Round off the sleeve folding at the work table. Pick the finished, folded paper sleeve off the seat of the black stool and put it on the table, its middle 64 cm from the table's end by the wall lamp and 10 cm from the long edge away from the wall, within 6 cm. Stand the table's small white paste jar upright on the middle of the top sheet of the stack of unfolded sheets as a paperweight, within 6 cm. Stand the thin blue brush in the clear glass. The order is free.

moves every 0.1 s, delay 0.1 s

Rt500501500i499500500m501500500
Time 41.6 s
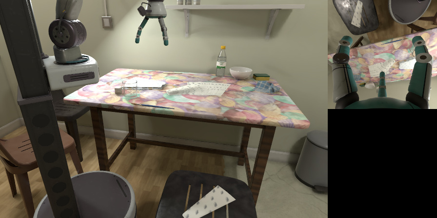C525 R490525449500600500447500585119t500431623i559534623m441534623e436452454

R501503498500503499500t500505500i496498500m504498500
R503508496500509499500
R506515493500516498500t500504500i496498500m504498500
R510523491500522496500t500503500i497498500m503498500
R511527489500526495500t500503500i496498500m504498500
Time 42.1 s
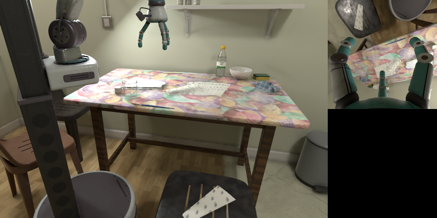C525 R492530447502600500462501593113t500437623i555532624m445532624e437453453

R511527488501528495500t500503500
R511527488501529495500t500503500i497498500m503498500
R511528488501528495500t500503500i497498500m503498500
R511528488502528495500t500503500i497498500m503498500
R510528488502528494500t500503500i497498500m503498500
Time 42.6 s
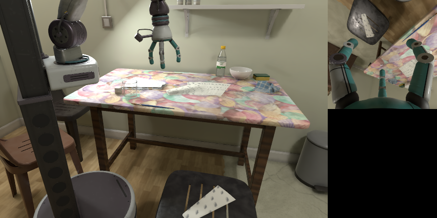C525 R498545441510599498513501599102t500442623i550529624m450529624e444457450

R511528488502528494500t500503500i497498500m503498500
R511527488503528494500t500503500i497498500m503498500
R511527488503528494500t500497500i497498500m503498500
R511528488504528494500i497498500m503498500
R511528488504528494500i497498500m503498500
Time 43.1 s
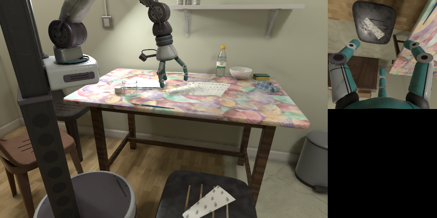C525 R505560435519598496561492579094t500444624i545526623m455526623e453463446

R511528488504527494500i497498500m503498500
R511528488505527493500i496498500m504498500
R511529488505527493500
R511529488505527493500i496498500m504498500
R511528488506527493500i496498500m504498500
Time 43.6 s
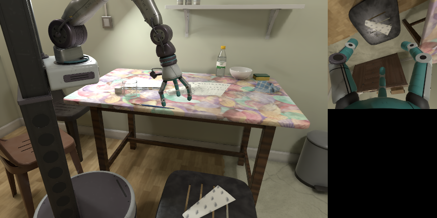C525 R512577428527596492591477534088t500441624i541523623m459523623e464476441

R511528488506527492500i496498500m504498500
R510529488507527492500i496498500m504498500
R511529489507527492500i496498500m504498500
R511529489507526492500i496498500m504498500
R511529488508526492500i496498500m504498500
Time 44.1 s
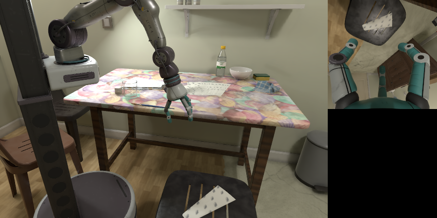C525 R518592421535593489591463483080t500441623i535520623m465520623e471490436

R511529488508526492500i496497500m504497500
R511528488509526492500i496497500m504497500
R511529489509526491500i495497500m505497500
R511529488509526491500i495497500m505497500
R511529488509525491500i495497500m505497500
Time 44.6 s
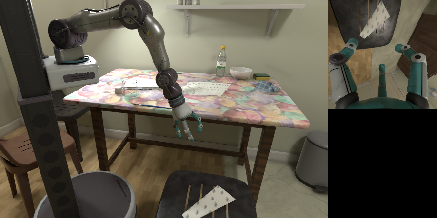C525 R525608415542589485565458437071t500441623i529517623m471517623e475507432

R511529488510525490500i495497500m505497500
R511529489510525490500i495497500m505497500
R511529489511524490500i495497500m505497500
R511529489511524490500i495497500m505497500
R510525490509520491500i495497500m505497500
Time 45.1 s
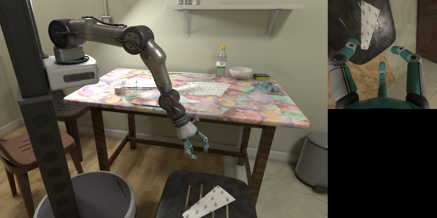C525 R531624409549585481522466409060t500441623i522513624m478513624e475527430

R507518492507515493500i495497500m505497500
R504510495504509496500i495497500m505497500
R502504498502504498500i495497500m505497500
Ri495497500m505497500
Ri495497500m505497500
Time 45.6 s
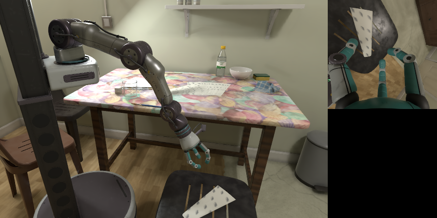C525 R534630406552583479506472404050t500441623i516509624m484509624e474535430

Ri495497500m505497500
Ri495497500m505497500
Ri495497500m505497500
R499500501i494497499m506497499
R499504501i494497499m506497499e500504500
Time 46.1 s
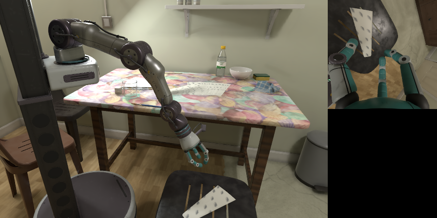C525 R534630406552583479506472404039t500441623i508505624m492505624e474535430

R500511500i495497499m505497499e500511500
R500517500t500509500i498499499m502499499e500518500
R500522500t500514500i494497496m506497496e499523500
R500525500t500511500i497498500m503498500e499527501
R499524500t500508499e499524500
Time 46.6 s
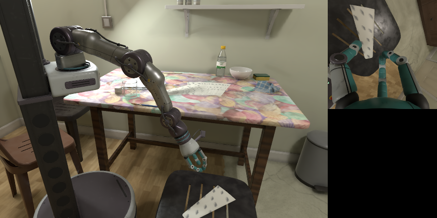C525 R534638406552583479506472404027t500451624i505503623m495503623e474542430

R499522500t500505499e500522500
R500521500t500505500e500521500
R500523500t500505500e500523500
R500522500t500505500e500522500
R499522501t500505500e500523500
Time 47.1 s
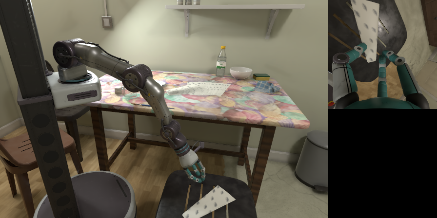C525 R534651406552583479506472404022t500459623i505503625m495503625e473555430

R499518501t500505500e500518500
R500517500t500505500e500518500
R500518500t500505500e500519500
R500518500t500505500e500518500
R499518500t500505500e500518500
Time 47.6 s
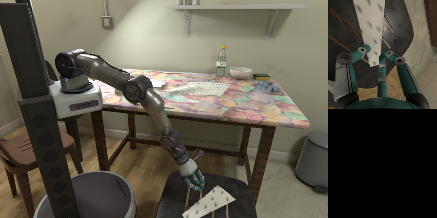C525 R534661406552583479506472404017t500467623i505503625m495503625e473566430

R499517500t500505500e500517500
R500517500t500505500e500517500
R500514500t500505500e502513499
R500508500t500505500
Rt500505500
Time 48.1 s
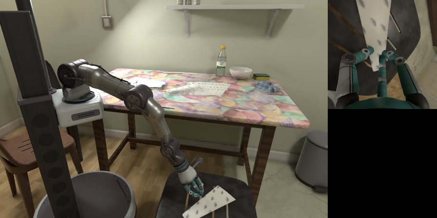C525 R534670406552583479506472404012t500474623i505503625m495503625e474575430

Rt500505500
Rt500505500
Rt500505500
Rt500505500
Rt500505500
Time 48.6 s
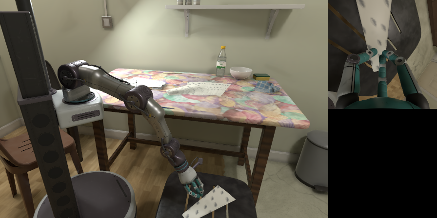C525 R534670406552583479506472404006t500482623i505503625m495503625e474576430

Rt500505500
Rt500505500
R499501501t500505500e500501500
R499504501t500505500e500504500
R500504500t500505500e500505500
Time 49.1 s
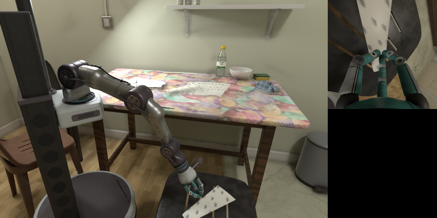C525 R534670406552583479506472404002t500489623i505503625m495503625e474576430

Rt500505500e500501500
Rt500505500
Rt500502499i495497497m505497497
Rt500504497i492495495m508495495
Rt500504497
R500503500499500499500
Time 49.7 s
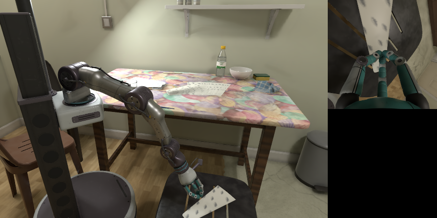C525 R534671406552583479506472404000t500493623i505503624m495503624e474577430

R500510499499500497500
R501519497498500495500
R501527497497501493500i493496496m507496496
R501527497497501493500
R500521498
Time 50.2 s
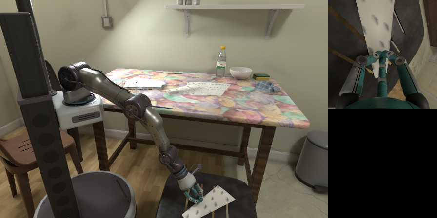C525 R535678405557579477504469405000t500493623i505503624m495503624e471587430

R500513500i494496496
Rt500505498i491495495m509495495
R499503501t500508496i486492491m513493492
Rt500509495i484491490m515491490
hold
R498503504500499501500i484491490
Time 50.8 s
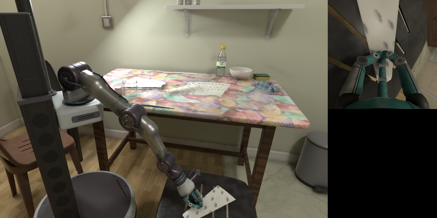C525 R535684404560576475502468405000t500494622i505503624m496502624e467596432

R496502512501498503500
R493501521502497506500
R490501527503496508500
R487501528503495509500
R484501528503495509500
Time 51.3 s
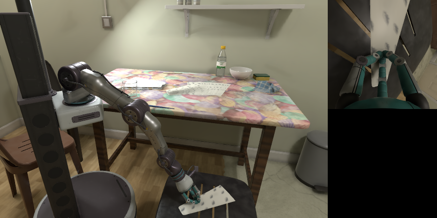C525 R532684411556580480508470405000t500494622i504503625m496502624e471590433

R481501526503496510500
R477501522504497510500
R474502518504498511500
R471502514504499511500
R469502509503501510500
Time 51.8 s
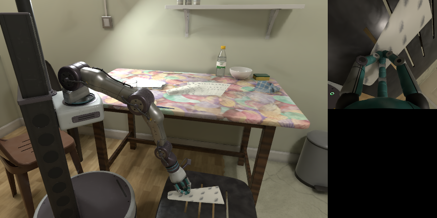C525 R522684423543589487518477404000t500494623i505503625m496502624e475581436

R468502504503502509500
R469502501503502509500
R472502499503503508500
R478498497502503506500
R489489497501502504500
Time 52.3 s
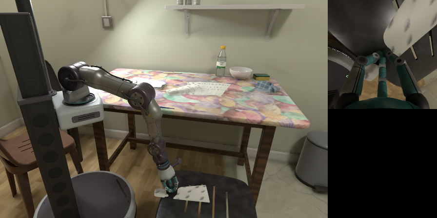C525 R507684425529595491518485403000t500494623i505503625m497502623e476575434

R501479493502502506500
R511472482505506514500
R515472476508508518500
R513477478507507516500
R508485485505505511500t500508496i487493491m512493492
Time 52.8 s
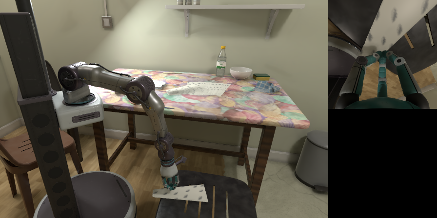C525 R508672418508600497511496401000t500494623i504503625m496502624e475568429

R503493493502503506500t500503499i494496496m506497496
R501498499501501502500
hold
Rt500503498i494496496
R499500500t500500499i497498497m503498497
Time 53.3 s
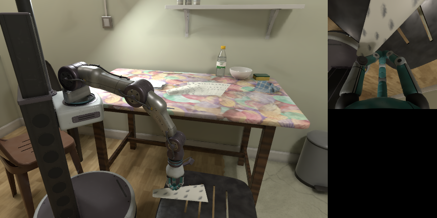C525 R509670415500600500508500400000t500493623i505503625m495503624e474570429

Rt500482505i516509504m484509505
Rt500459506i540523504m460523505
Rt500443500i552530499m449529500
Rt500460497
Rt500476495i525514493m476514493
Rt500489497m488507496
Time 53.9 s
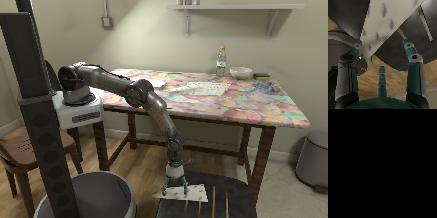C525 R509670415500600500508500400108t500439626i553531626m448530627e474569428

Rt500492498
hold
R501503501500501500500t500505499i496498500m505497499
R503513504500505499500
R506523507499508499500i496498500m504498499
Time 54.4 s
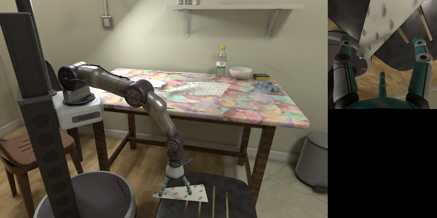C525 R509670415500600500507500400119t500431624i559534623m441534624e474570429

R507530508500509499500t500503499i497498499m502499499
R506531507500508499500t500503501i495497501m504498501
R503524504499505499500t500501500i499499500m501499500
R501514501t500502501i496498501m504498501
R500506500t500500499i501501500m499500500
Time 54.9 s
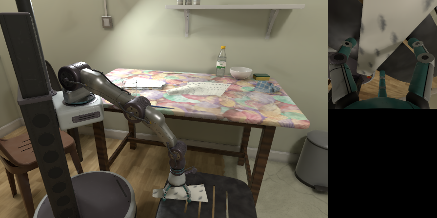C525 R512684418501600500494500400109t500439623i552530624m447531623e470591433

R500505500500500499500
Ri502501499
hold
R499504500t500506500i497498499m505497500
R499503500i496498500
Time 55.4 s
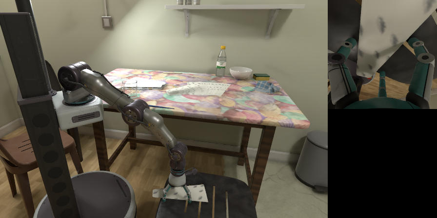C525 R513684418501600500493500400110t500439623i553531623m446531623e470592433

Ri495497500
Rt500503501i495497501m506496501
R500502500t500503501i495497500m507496501
Ri495497500
Rt500499500i495497500m507496501
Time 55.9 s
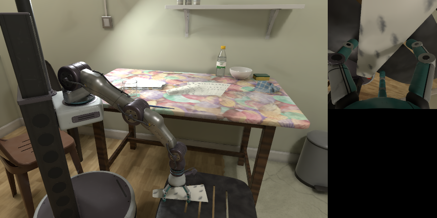C525 R512684418501600500493500400101t500442623i547527623m449529622e470591433

Ri495497500m507496501
Ri494497500m507496501
Rm507496501
Ri494497500m507496501
Ri494497501
Ri494497501m503498502
Ri495497501
Rm503498501
Ri495497500m502499501
hold
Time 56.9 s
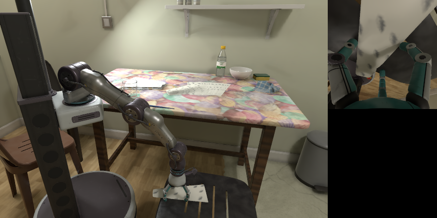C525 R513684418501600499493500400093t500441623i538522623m451528622e470591433

hold
Ri496497501
hold
Ri496497501
Ri496497500
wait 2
Ri496497500
hold
Ri496497500
hold
Ri496498500
Ri496498500
Rt500508501i497498500m505497501
Rt500513501i493496499m510494502
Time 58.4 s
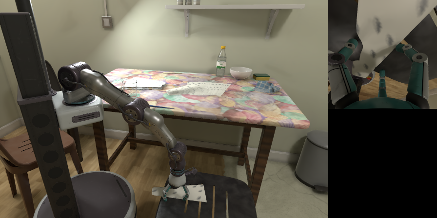C525 R513684418501600499493500400088t500441623i532518623m451528622e470591433

Rt500516500i488493497m516491501
Rt500513500i487493497m517490501
Rt500511500i490494498m517490501
Rt500508500i492496499m515491500
Rt500508499i493496498m514492499
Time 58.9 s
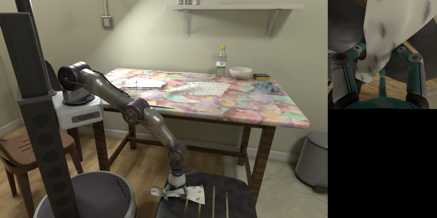C525 R512684418501600500493500400061t500458623i520512621m460523623e470591433

Rt500510498i492495498m515491498
Rt500511498i491495498m513492498
Rt500511499i492495499m509495499
Rt500511499i492495498m507496499
Rt500511499i492495498m505497499
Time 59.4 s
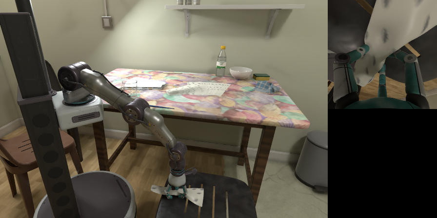C525 R513684418501600500493500400038t500465622i513507620m476514621e470591433

Rt500511498m504497499
Rt500511498i492495497m503498499
Rt500511498m503498499
Rt500510499i493496498
Ri493496498m502499500
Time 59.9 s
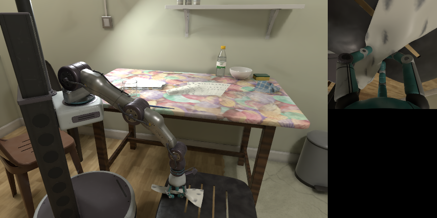C525 R513684418502600499493500400026t500471622i509505620m482510620e470591433

Rm502499500
Rt500510498i492495497m502499500
Rm502499500
Rt500510498m502499500
Rt500511498i492496497
Rm502499500
Ri492495496
Rt500511497m502499499
Ri493496496m502499499
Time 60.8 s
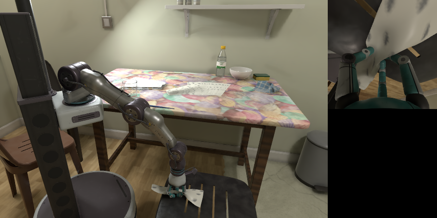C525 R513684418502600499493500400017t500474622i504502620m486508620e471591433

hold
hold
Rt500509498i495497498
Rm501499500
Rt500506499
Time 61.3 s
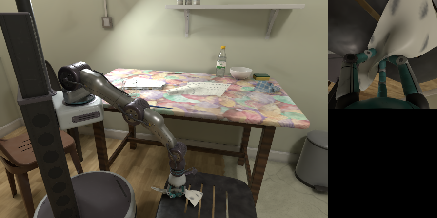C525 R513685418501600499493500400009t500480621i500500618m488507619e470591433

Rt500506499i496498499m502499500
Rm502499500
Rt500505499i495497498m502499500
Rt500505499m502499499
Ri494497497m503499499
Rt500505499
R499499500
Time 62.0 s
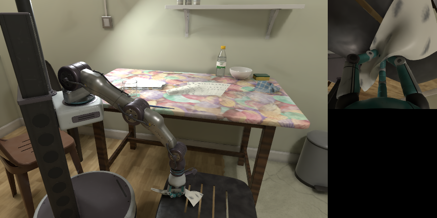C525 R513685418501600499493500400006t500484621i499500619m490506619e470591433

R499492500
R500481499t500505499i494497496m503498499
R500469499
R499460500i494496497
R499454501t500505498m504498498
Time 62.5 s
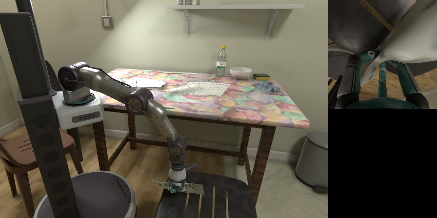C525 R513675418502600499493499400005t500486621i498499619m490506619e474579432

R500457500i493496496
R500467500t500506498
R499480500
R499491500
Ri493496495m505497498
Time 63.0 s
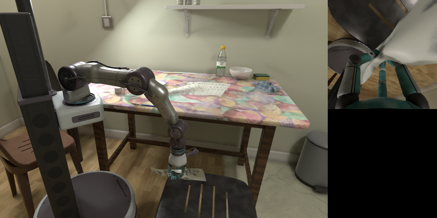C525 R512658418502600499493499400006t500486622i498499620m490506619e476559431

hold
Rt500507497
R500498501
R500492501e500492500
R500484500e500484500
R499477500e500478500
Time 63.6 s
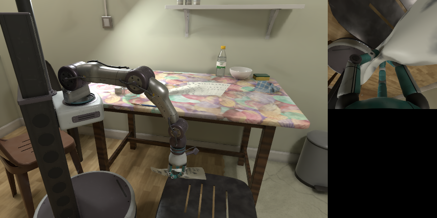C525 R512656418502600499493500400005t500486622i498499620m491505620e476555431

R499473500e500474500
R500471500e500472500
R500474500e500475500
R499477500e500477500
R499477500e500477500
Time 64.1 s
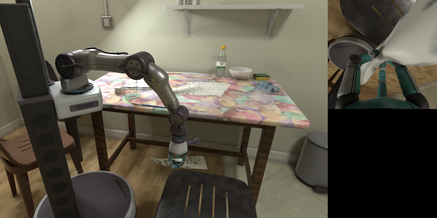C525 R512643418502600499493500400005t500486622i498499620m491505620e476543431

R500478500e500478500
R500483500e501483501
hold
hold
hold
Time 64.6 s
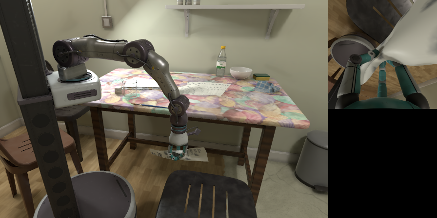C525 R512634418501600499493500400005t500486622i498499620m491505620e476534431

hold
hold
R499488503500502500500
R499476507500503500500
R499462511500505500500
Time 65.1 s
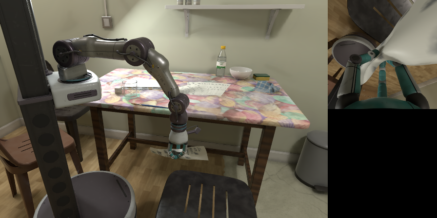C525 R512631419502600499492500400005t500486622i498499620m491505620e476532431

R498451514500507500500
R497445515500508501500
R497445516501508501500
R498445516501507501500
R498445517501507501500
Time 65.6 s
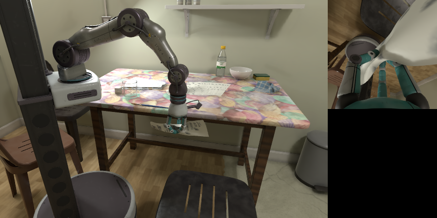C525 R511602427502600500478500402005t500486622i498499620m491505620e470505438

R498447522501508501500
R499450528500507501500
R500457535500506501500
R502464542500506501500
R503475549500505500500
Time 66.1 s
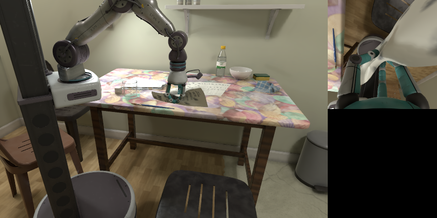C525 R511579441501600500467500405005t500486622i498499620m491505620e464492447

R503484554500503500500
R504494556500502500500i492496495
R505500556500502499500
R505505556500502499500
R505508555501502499500
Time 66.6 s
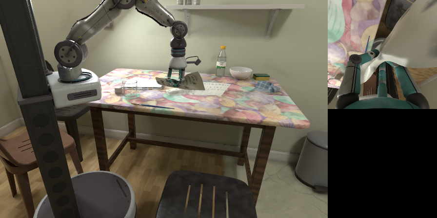C525 R513574473502600500462501408006t500486622i497498620m490505620e462490465

R504517549m505497498
R503526542
R502535530500499501500
R502541519500498501500
R501543512500498501500
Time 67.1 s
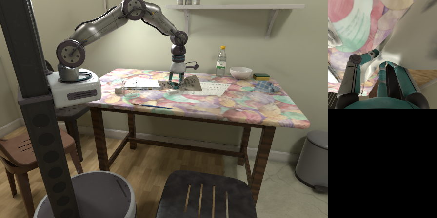C525 R514589493501600500462500407006t500486622i497498620m491505620e468502477

R501540509500498501500
R500532507500498500500
R500522505
R500511503500499499500
hold
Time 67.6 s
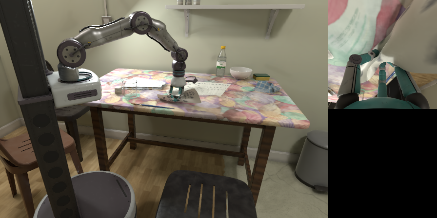C525 R515604497500600500465500406006t500486622i497498620m491505620e472512480

hold
R500501499500500500500
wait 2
Ri493496495
Rt500499501i502501501m498501502
Rt500482505i524514509m482511507
Rt500458505i544525509m461522506
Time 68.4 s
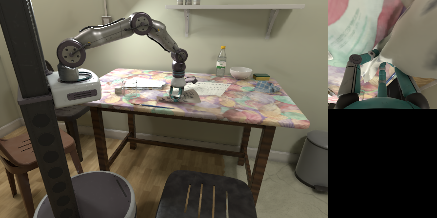C525 R515604497500600500465500406009t500482624i501500622m487508623e472513481

Rt500452501i554531503m460523503
Rt500468498i541523497m468518497
Rt500482496i526515495m480512495
Rt500491497i515509495
Rt500493498
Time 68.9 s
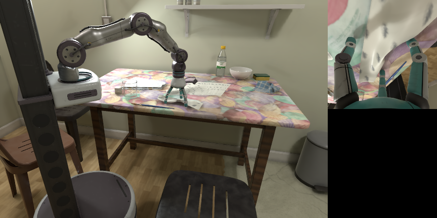C525 R515604497500600500465500406117t500434624i555532626m443533624e472513480

hold
hold
R499489499t500511500i491495499m509495499
R499477499t500514500i490494500m510494500
R499463499m509495499
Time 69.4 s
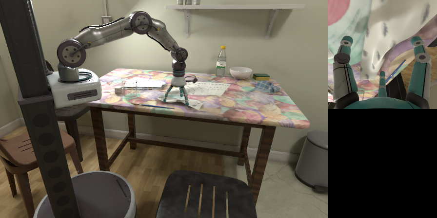C525 R515600497500600500465500406107t500439624i552530624m448530624e471510480

R498452500500499500500t500508499i492495499m509495499
R494447502500497499500t500506499i492495499m509495499
R489448504501495498500t500505500i491495499m510494500
R479455508501491499500t500506500i492495500m505497500
R468464513500487499500t500507500i495497500m505497500
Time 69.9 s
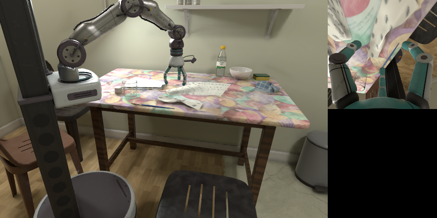C525 R510574499503600501472502404082t500449623i540523623m460523623e461492479

R459477517500484500500t500508500
R453488520500482501500t500499500i496498500m505497500
R450497522499480501500t500503500i489493499m511493499
R450502522499479501500t500502500i499500500m500500501
R450503521499478501500t500502500i498499500m502499500
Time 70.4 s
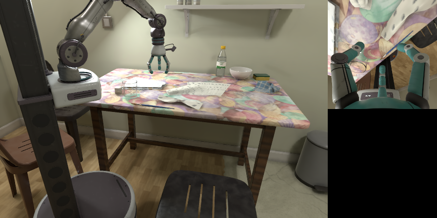C525 R486568510502600501506501400065t500456623i532518623m468518623e445480482

R450503521499477501500t500507499i494496499m506496499
R450504521499476501500t500501500i503502500m497502500
R450505522499475501500
R450506522499475501500
R451507521499474501500
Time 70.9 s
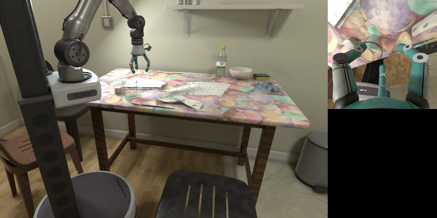C525 R459570521501600501548500412069t500458623i535520623m465520623e432475487

R452512520499473501500
R454519520500473500500
R459527518500474500500
R465532515500477500500
R475531510500483500500
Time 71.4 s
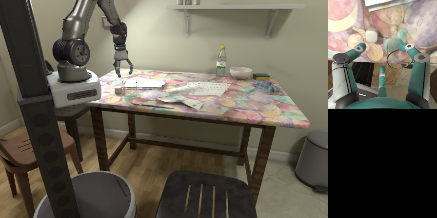C525 R438580530500600500580500440071t500457623i536521623m463521623e425477496

R485524506500489500500
R493513502
R498505500
hold
hold
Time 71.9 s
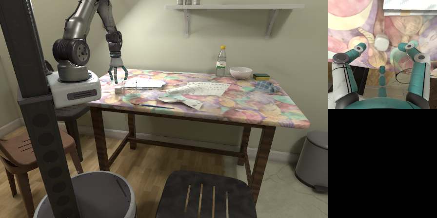C525 R432588533500600500588500452071t500457623i536521623m463521623e423483504

R500509501t500504496i496498495m504498495
R500520503500499500500t500505495
R501530504t500505495i496498495m504498495
R501534503t500504495i497498495m503498495
R500528502t500503496i496498495m504498495
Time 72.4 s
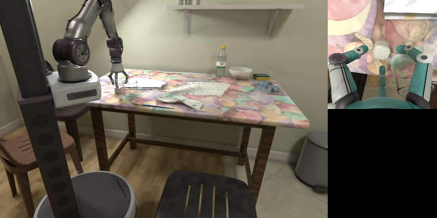C525 R432600534500600499588500452059t500463617i531518617m469518618e425491511

R500519500t500503497i496498495m504498495
R500510499i496498496m504498496
Rt500501499i496498497m504498497
Rt500502498i496498498m504498498
Rt500503497i496498499m504498499
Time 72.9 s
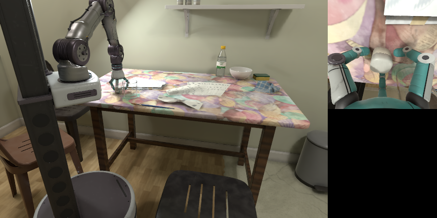C525 R432605535500600500588500452048t500467614i525515611m474515612e426495514

Rt500504497i496497500m505497500
Rt500504498i496498500
Rt500504499i496498500m504497500
Rt500503500i499500500m501500500
Rt500499500i498499499m503498498
R500498499t500503499i493496496m508496496
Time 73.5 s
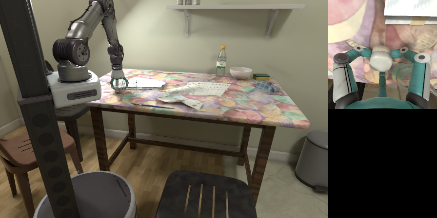C525 R432605535500600500588500452039t500471611i522513611m478513612e426495514

R500491499t500506497i489493493m512493493
R500483499t500508497i489493494
R500472499
R500466499
R500469499
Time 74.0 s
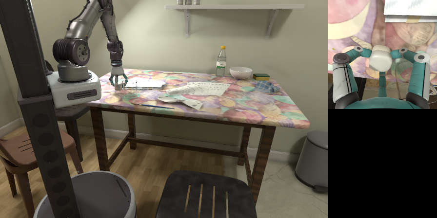C525 R432598535500600500588500452037t500471611i521512610m480511610e425490510

R501477499
R501487499m510494495
hold
hold
hold
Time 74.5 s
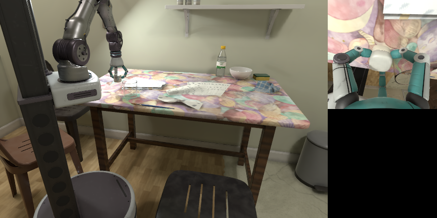C525 R432588535500600500588500452037t500471611i521512611m480511610e423483504

R507500507500504500500
R516499516500508500500
R527499527500512500500
R534499535501515500500
R538499539501517500500
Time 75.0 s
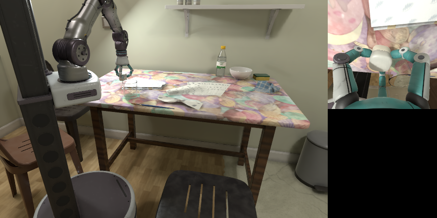C525 R440588543500600499581500441037t500471611i521512611m480511611e426487507

R539498539501517500500
R539498539501516500500
R538500539501515500500
R535505536501513500500
R529510530501511499500
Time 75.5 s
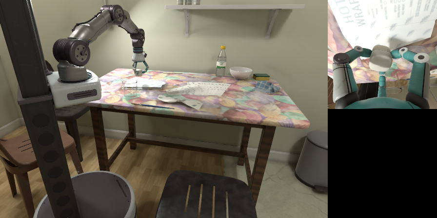C525 R462588566499600499559499419037t500471611i521512611m480511611e439511518

R519516519501508499500t500508496i490493494m509494495
R509520509i490492494
R503519503i490492494
R501517500i490492494
R500515499i490492494m509494496
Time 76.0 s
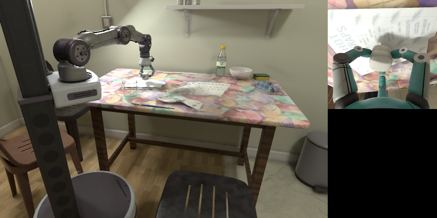C525 R467597572500600499553499415037t500472611i521512611m480511610e442528522

R500514499i490492494m509494496
R500508499501501500500i490492494m509494496
Ri490492494m509494495
Ri490492494m509494495
Ri490492494m509494495
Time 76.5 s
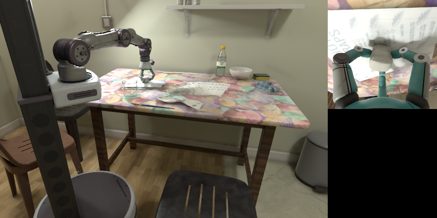C525 R467601572500600500552500415037t500472611i521512611m480511611e442531522

Rt500506497i492493495m507495496
Rt500502499i497497499m503498499
Rt500499500i501500500m499500500
Rt500497500i503502500m497501500
Rt500495501i504503500m496502500
hold
Rt500498500
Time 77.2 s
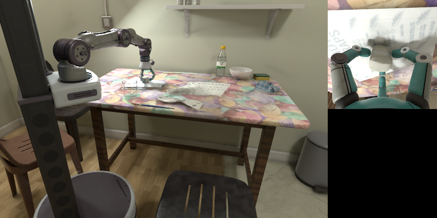C525 R467602572500600500552500415045t500467611i524514611m477513611e442531522

Rt500501500i502501500m497502500
R499498498t500502500
R499490499t500502500
R500479499
R500464497
R501454493
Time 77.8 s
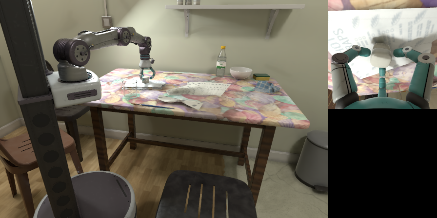C525 R468596572500600500552500415048t500468611i526515611m474515611e442525521

R504463480500503500500
R508479466500506500500
R510489455500507500500
R511495449500508501500
R512499445499510501500
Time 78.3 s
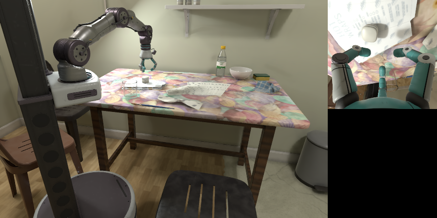C525 R471582557501600501545500411048t500469611i526515611m474515611e443501510

R513500445499511501500
R513500445500512501500
R512501445500513500500
R512501445500514501500
R513500445499514501500
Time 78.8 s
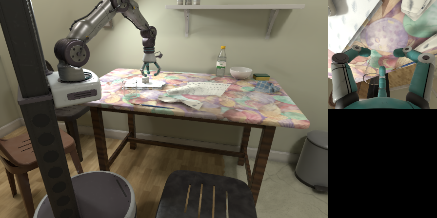C525 R478582531501600501527500404048t500469611i526515611m474515611e447490498

R513500445499515501500
R513501445500516501500
R513501445500516500500
R514501446500517500500
R513508449500517501500
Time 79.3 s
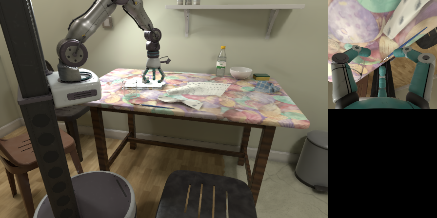C525 R485583503500600500499500400048t500469611i526515611m474515611e451484482

R511519454500515501500
R508526466500511500500
R504527482
R502521494500502500500
R500510499
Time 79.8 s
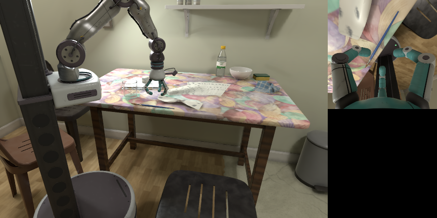C525 R490592483500600500477500403048t500469611i526515611m474515611e459488473

hold
hold
hold
R503510500t500505500i496498500m504497500
R505520500500499500500
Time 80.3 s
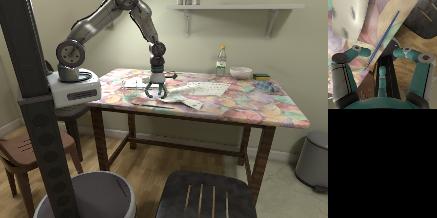C525 R490595483500600500476500403048t500469611i526515611m474515611e462491473

R506528500
R506530500500499500500m501499499
R503525499t500505498i495497498m505497498
R501516499t500501499i498499499m503499499
R499507499t500504499i494497498m506497498
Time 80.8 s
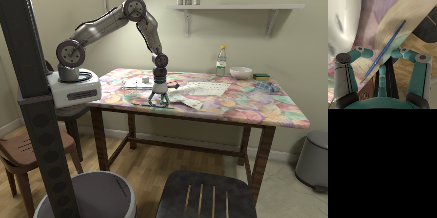C525 R493608483499600500478500403037t500474611i522513611m478513610e468500475

Rt500499501i502501501m498501501
Rt500498502m497502502
hold
Rt500497502i503502502m496502502
R500503500t500497502
R500504500t500497502i503502502m496502502
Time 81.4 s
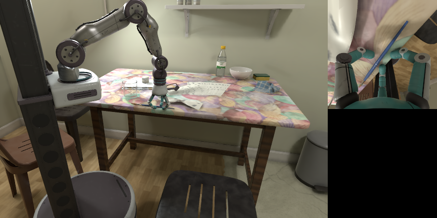C525 R493610483500600500478500403034t500476610i521512610m480512610e469501475

hold
Rt500496503i503502503m496502503
Rm496503503
Ri504502503m495503503
Rt500503502i498499502m501499502
R500503500t500504501i497498501m503498501
hold
Rt500503500i496498500m504498500
Rt500502501i496498501m504498501
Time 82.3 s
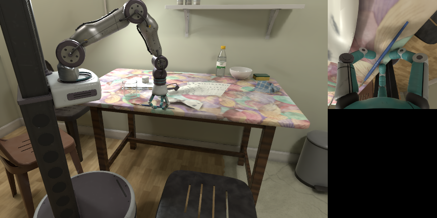C525 R493609483500600500478500402028t500479611i518511610m482511610e469501475

Rt500502501
Rt500497501i497498501m503498501
Ri496498501m503498501
Rm504498501
Ri497498501
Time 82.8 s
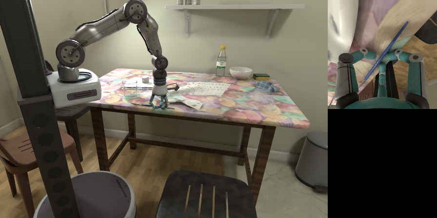C525 R493610483500600500478500403020t500479610i513507610m487508610e469501475

Ri497498501m503498501
Ri497498501m503498501
Ri497498501m503498501
Ri497498501m503498501
Ri497498501m503498501
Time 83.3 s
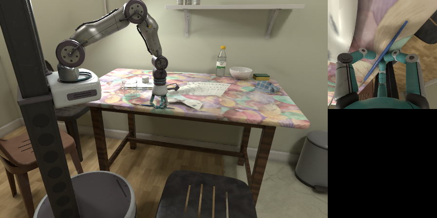C525 R493610483500600500478500403013t500479610i508505610m492505610e469501475

Ri497498501m503498501
Ri497498501m503498501
Ri497498501m503498501
Ri497498501m503498501
Rt500504501i499500500m501499500
Rt500507499i496498497m504498497
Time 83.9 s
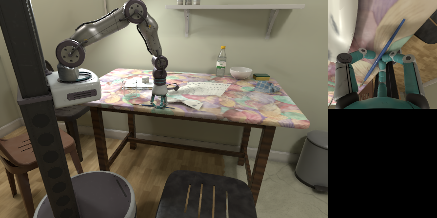C525 R493609483500600500478500403009t500479611i505503611m494503611e469501475

Rt500509498i493496495m507496495
Rt500507497i492495494m508495494
Rt500504498
Rt500502499i493496496m508496496
R500501499t500500501i494497497m506497497
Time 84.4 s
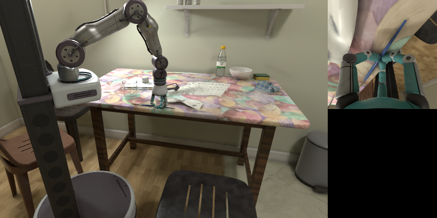C525 R493610483500600500478500403004t500487609i505503610m494503610e469501475

R500497499
R499490500m507496497
R499478500t500501499i494496496
R500470499t500502499i493496495m508495495
R500470499t500503499i492496495
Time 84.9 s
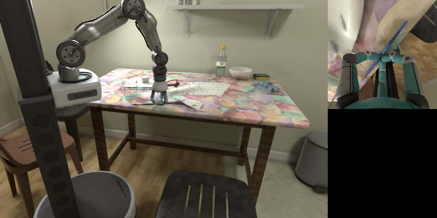C525 R493603483500600500478500402003t500487610i504503611m495503611e466498475

R499476499t500504499i492495494m508495494
R499487499t500504498i491495493m509495493
R500496499
Rt500505497m510494493
hold
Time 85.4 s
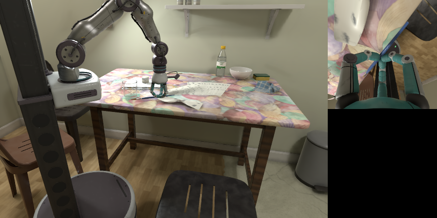C525 R493595483500600500478500402002t500487610i504502611m495503612e462491473

R499499500500498500500
R497497501500494501500
R495494502499488503500
R493491503499480504500
R491488505500475505500
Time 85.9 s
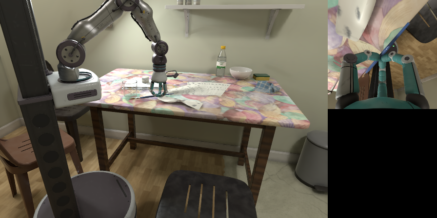C525 R491593484497600499491499400002t500487610i504502612m495503612e461490474

R489487505500473506500
R489487505500473507500
R489487505500472507500
R490487505501472507500
R490488504501473507500i490494492
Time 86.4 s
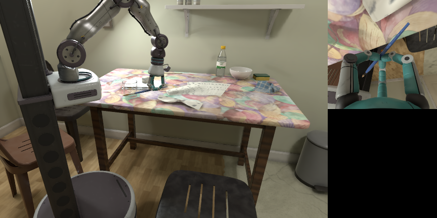C525 R485586488486599495545501411002t500487610i504502612m496503612e457487476

R490488504502473507500
R489488504502473507500
R489487504503473508500
R490487504503473508500
R490488504503473509500i490494492
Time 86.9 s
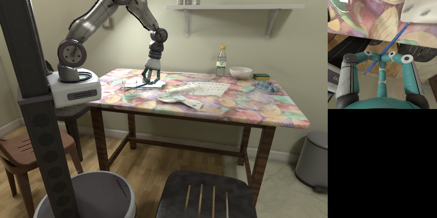C525 R479580490478597490579512440002t500487610i504502612m496503612e454485478

R490488505504473509500
R490488504504474509500
R489488504504474509500
R489488504505474510500
R489489503505474510500
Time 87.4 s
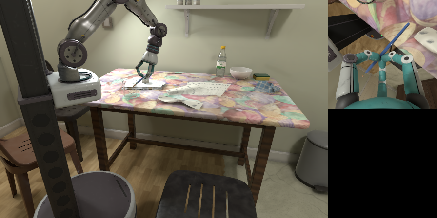C525 R473573493469594483595528485002t500487610i504502612m495503612e452484481

R489489503505474511500
R489489503505474511500
R488489503505475511500
R488489503506475512500
R488489503506475513500
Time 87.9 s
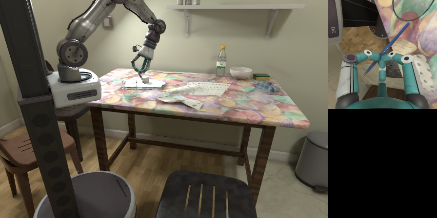C525 R466567496460588474580547537002t500487610i504502612m495503612e449484484

R489490503506475513500
R488490503506476513500
R488490503506476514500
R488490503506476514500
R487491502506477515500
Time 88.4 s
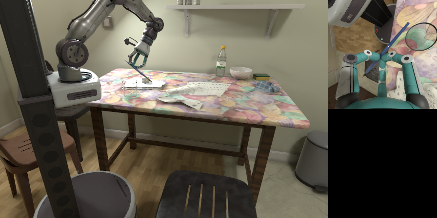C525 R459561498453581464542556571002t500487610i504502612m495503613e448485488

R487491502507477515500
R487490503507477515500
R487490503507478516500
R487491502506478517500
R488491502506478517500
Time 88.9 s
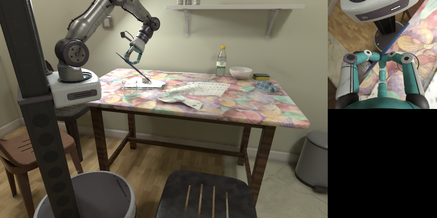C525 R452556500449572452492551585002t500487610i504502612m495503613e445486493

R488491503507479517500
R487491503507479518500
R487490502506479518500
R487490502506480519500
R487491502506480519500
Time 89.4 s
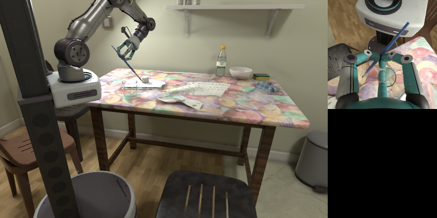C525 R445551502449562441449534579002t500487610i504502612m495503613e443487497

R487492502506481519500
R487493502506481520500
R489497502505483518500
R493506501503489513500
R496513500502494507500
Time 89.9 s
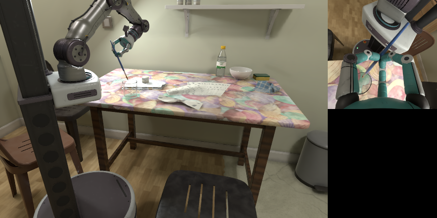C525 R438548503451551429419504559002t500487610i504502612m495503613e439489502

R499510499
hold
hold
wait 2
R500499498
R500499497
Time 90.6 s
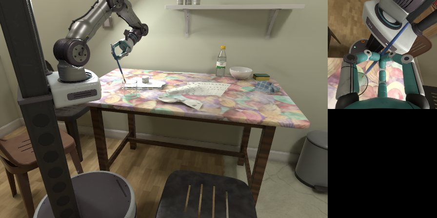C525 R438551504452550428417500556002t500487610i504502612m495503613e439491504

hold
hold
R503508501501500500500
R505516503502501499500
R507522504503501498500
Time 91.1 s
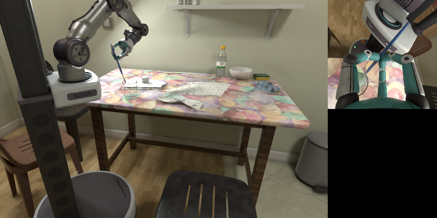C525 R438552504451550429417500556002t500487610i504502612m495503613e440492505

R507525504504501497500
R507526505504501497500
R507525505503501498500
R506523504503501498500
R505520503503501498500
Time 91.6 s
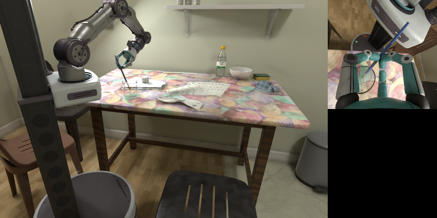C525 R442567507452556433419500558002t500487610i504502612m495503613e444500509

R503511501
R501503500501500499500
R500500499
hold
Ri491495492
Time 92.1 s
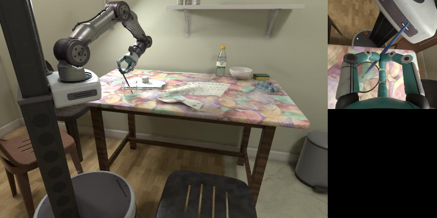C525 R443571508453558434419500558002t500487610i504502612m495503613e445502509

Rt500499500i498499497m502499496
Rt500488502i513507501m487507500
Rt500481503i523513501m477513501
Rt500482503i523513502m478513502
Rt500490501
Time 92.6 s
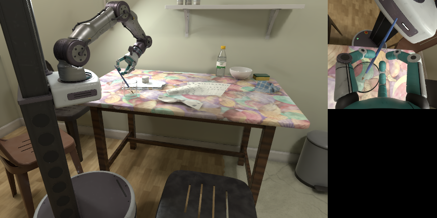C525 R443571508453558434419500558031t500474613i517510613m482510613e445502509

Rm493504500
hold
hold
R501499499
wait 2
R501498500
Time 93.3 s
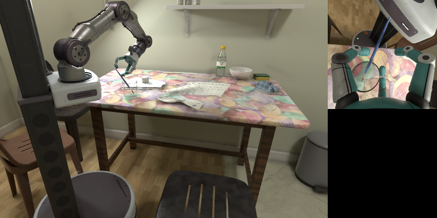C525 R443571508453559434419500558052t500467613i528516613m472516613e445502509

R504492503502500499500
R506484507503500498500
R509476511505500496500
R511469514508500494500
R513462516512500492500
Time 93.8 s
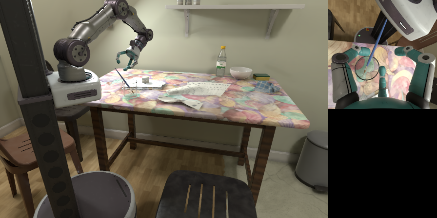C525 R446563513455564438419500558052t500467613i528516613m472516613e444499508

R514458516514500490500
R511464513512500492500
R508474509508500494500
R504487504504500497500
R502496500
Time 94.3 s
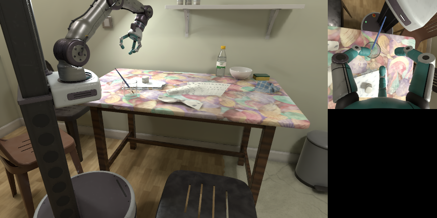C525 R452546521466581452419500558052t500467613i528516613m472516613e440489502

hold
hold
hold
hold
hold
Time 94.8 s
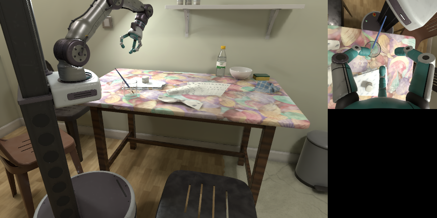C525 R452546521466581452419500558052t500467613i528516613m472516613e440489502

hold
hold
hold
hold
hold
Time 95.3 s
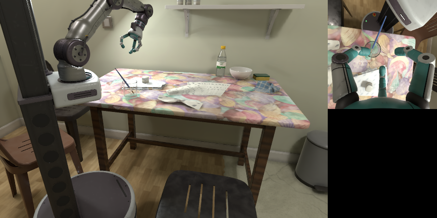C525 R452546521466581452419500558052t500467613i528516613m472516613e440489502

done
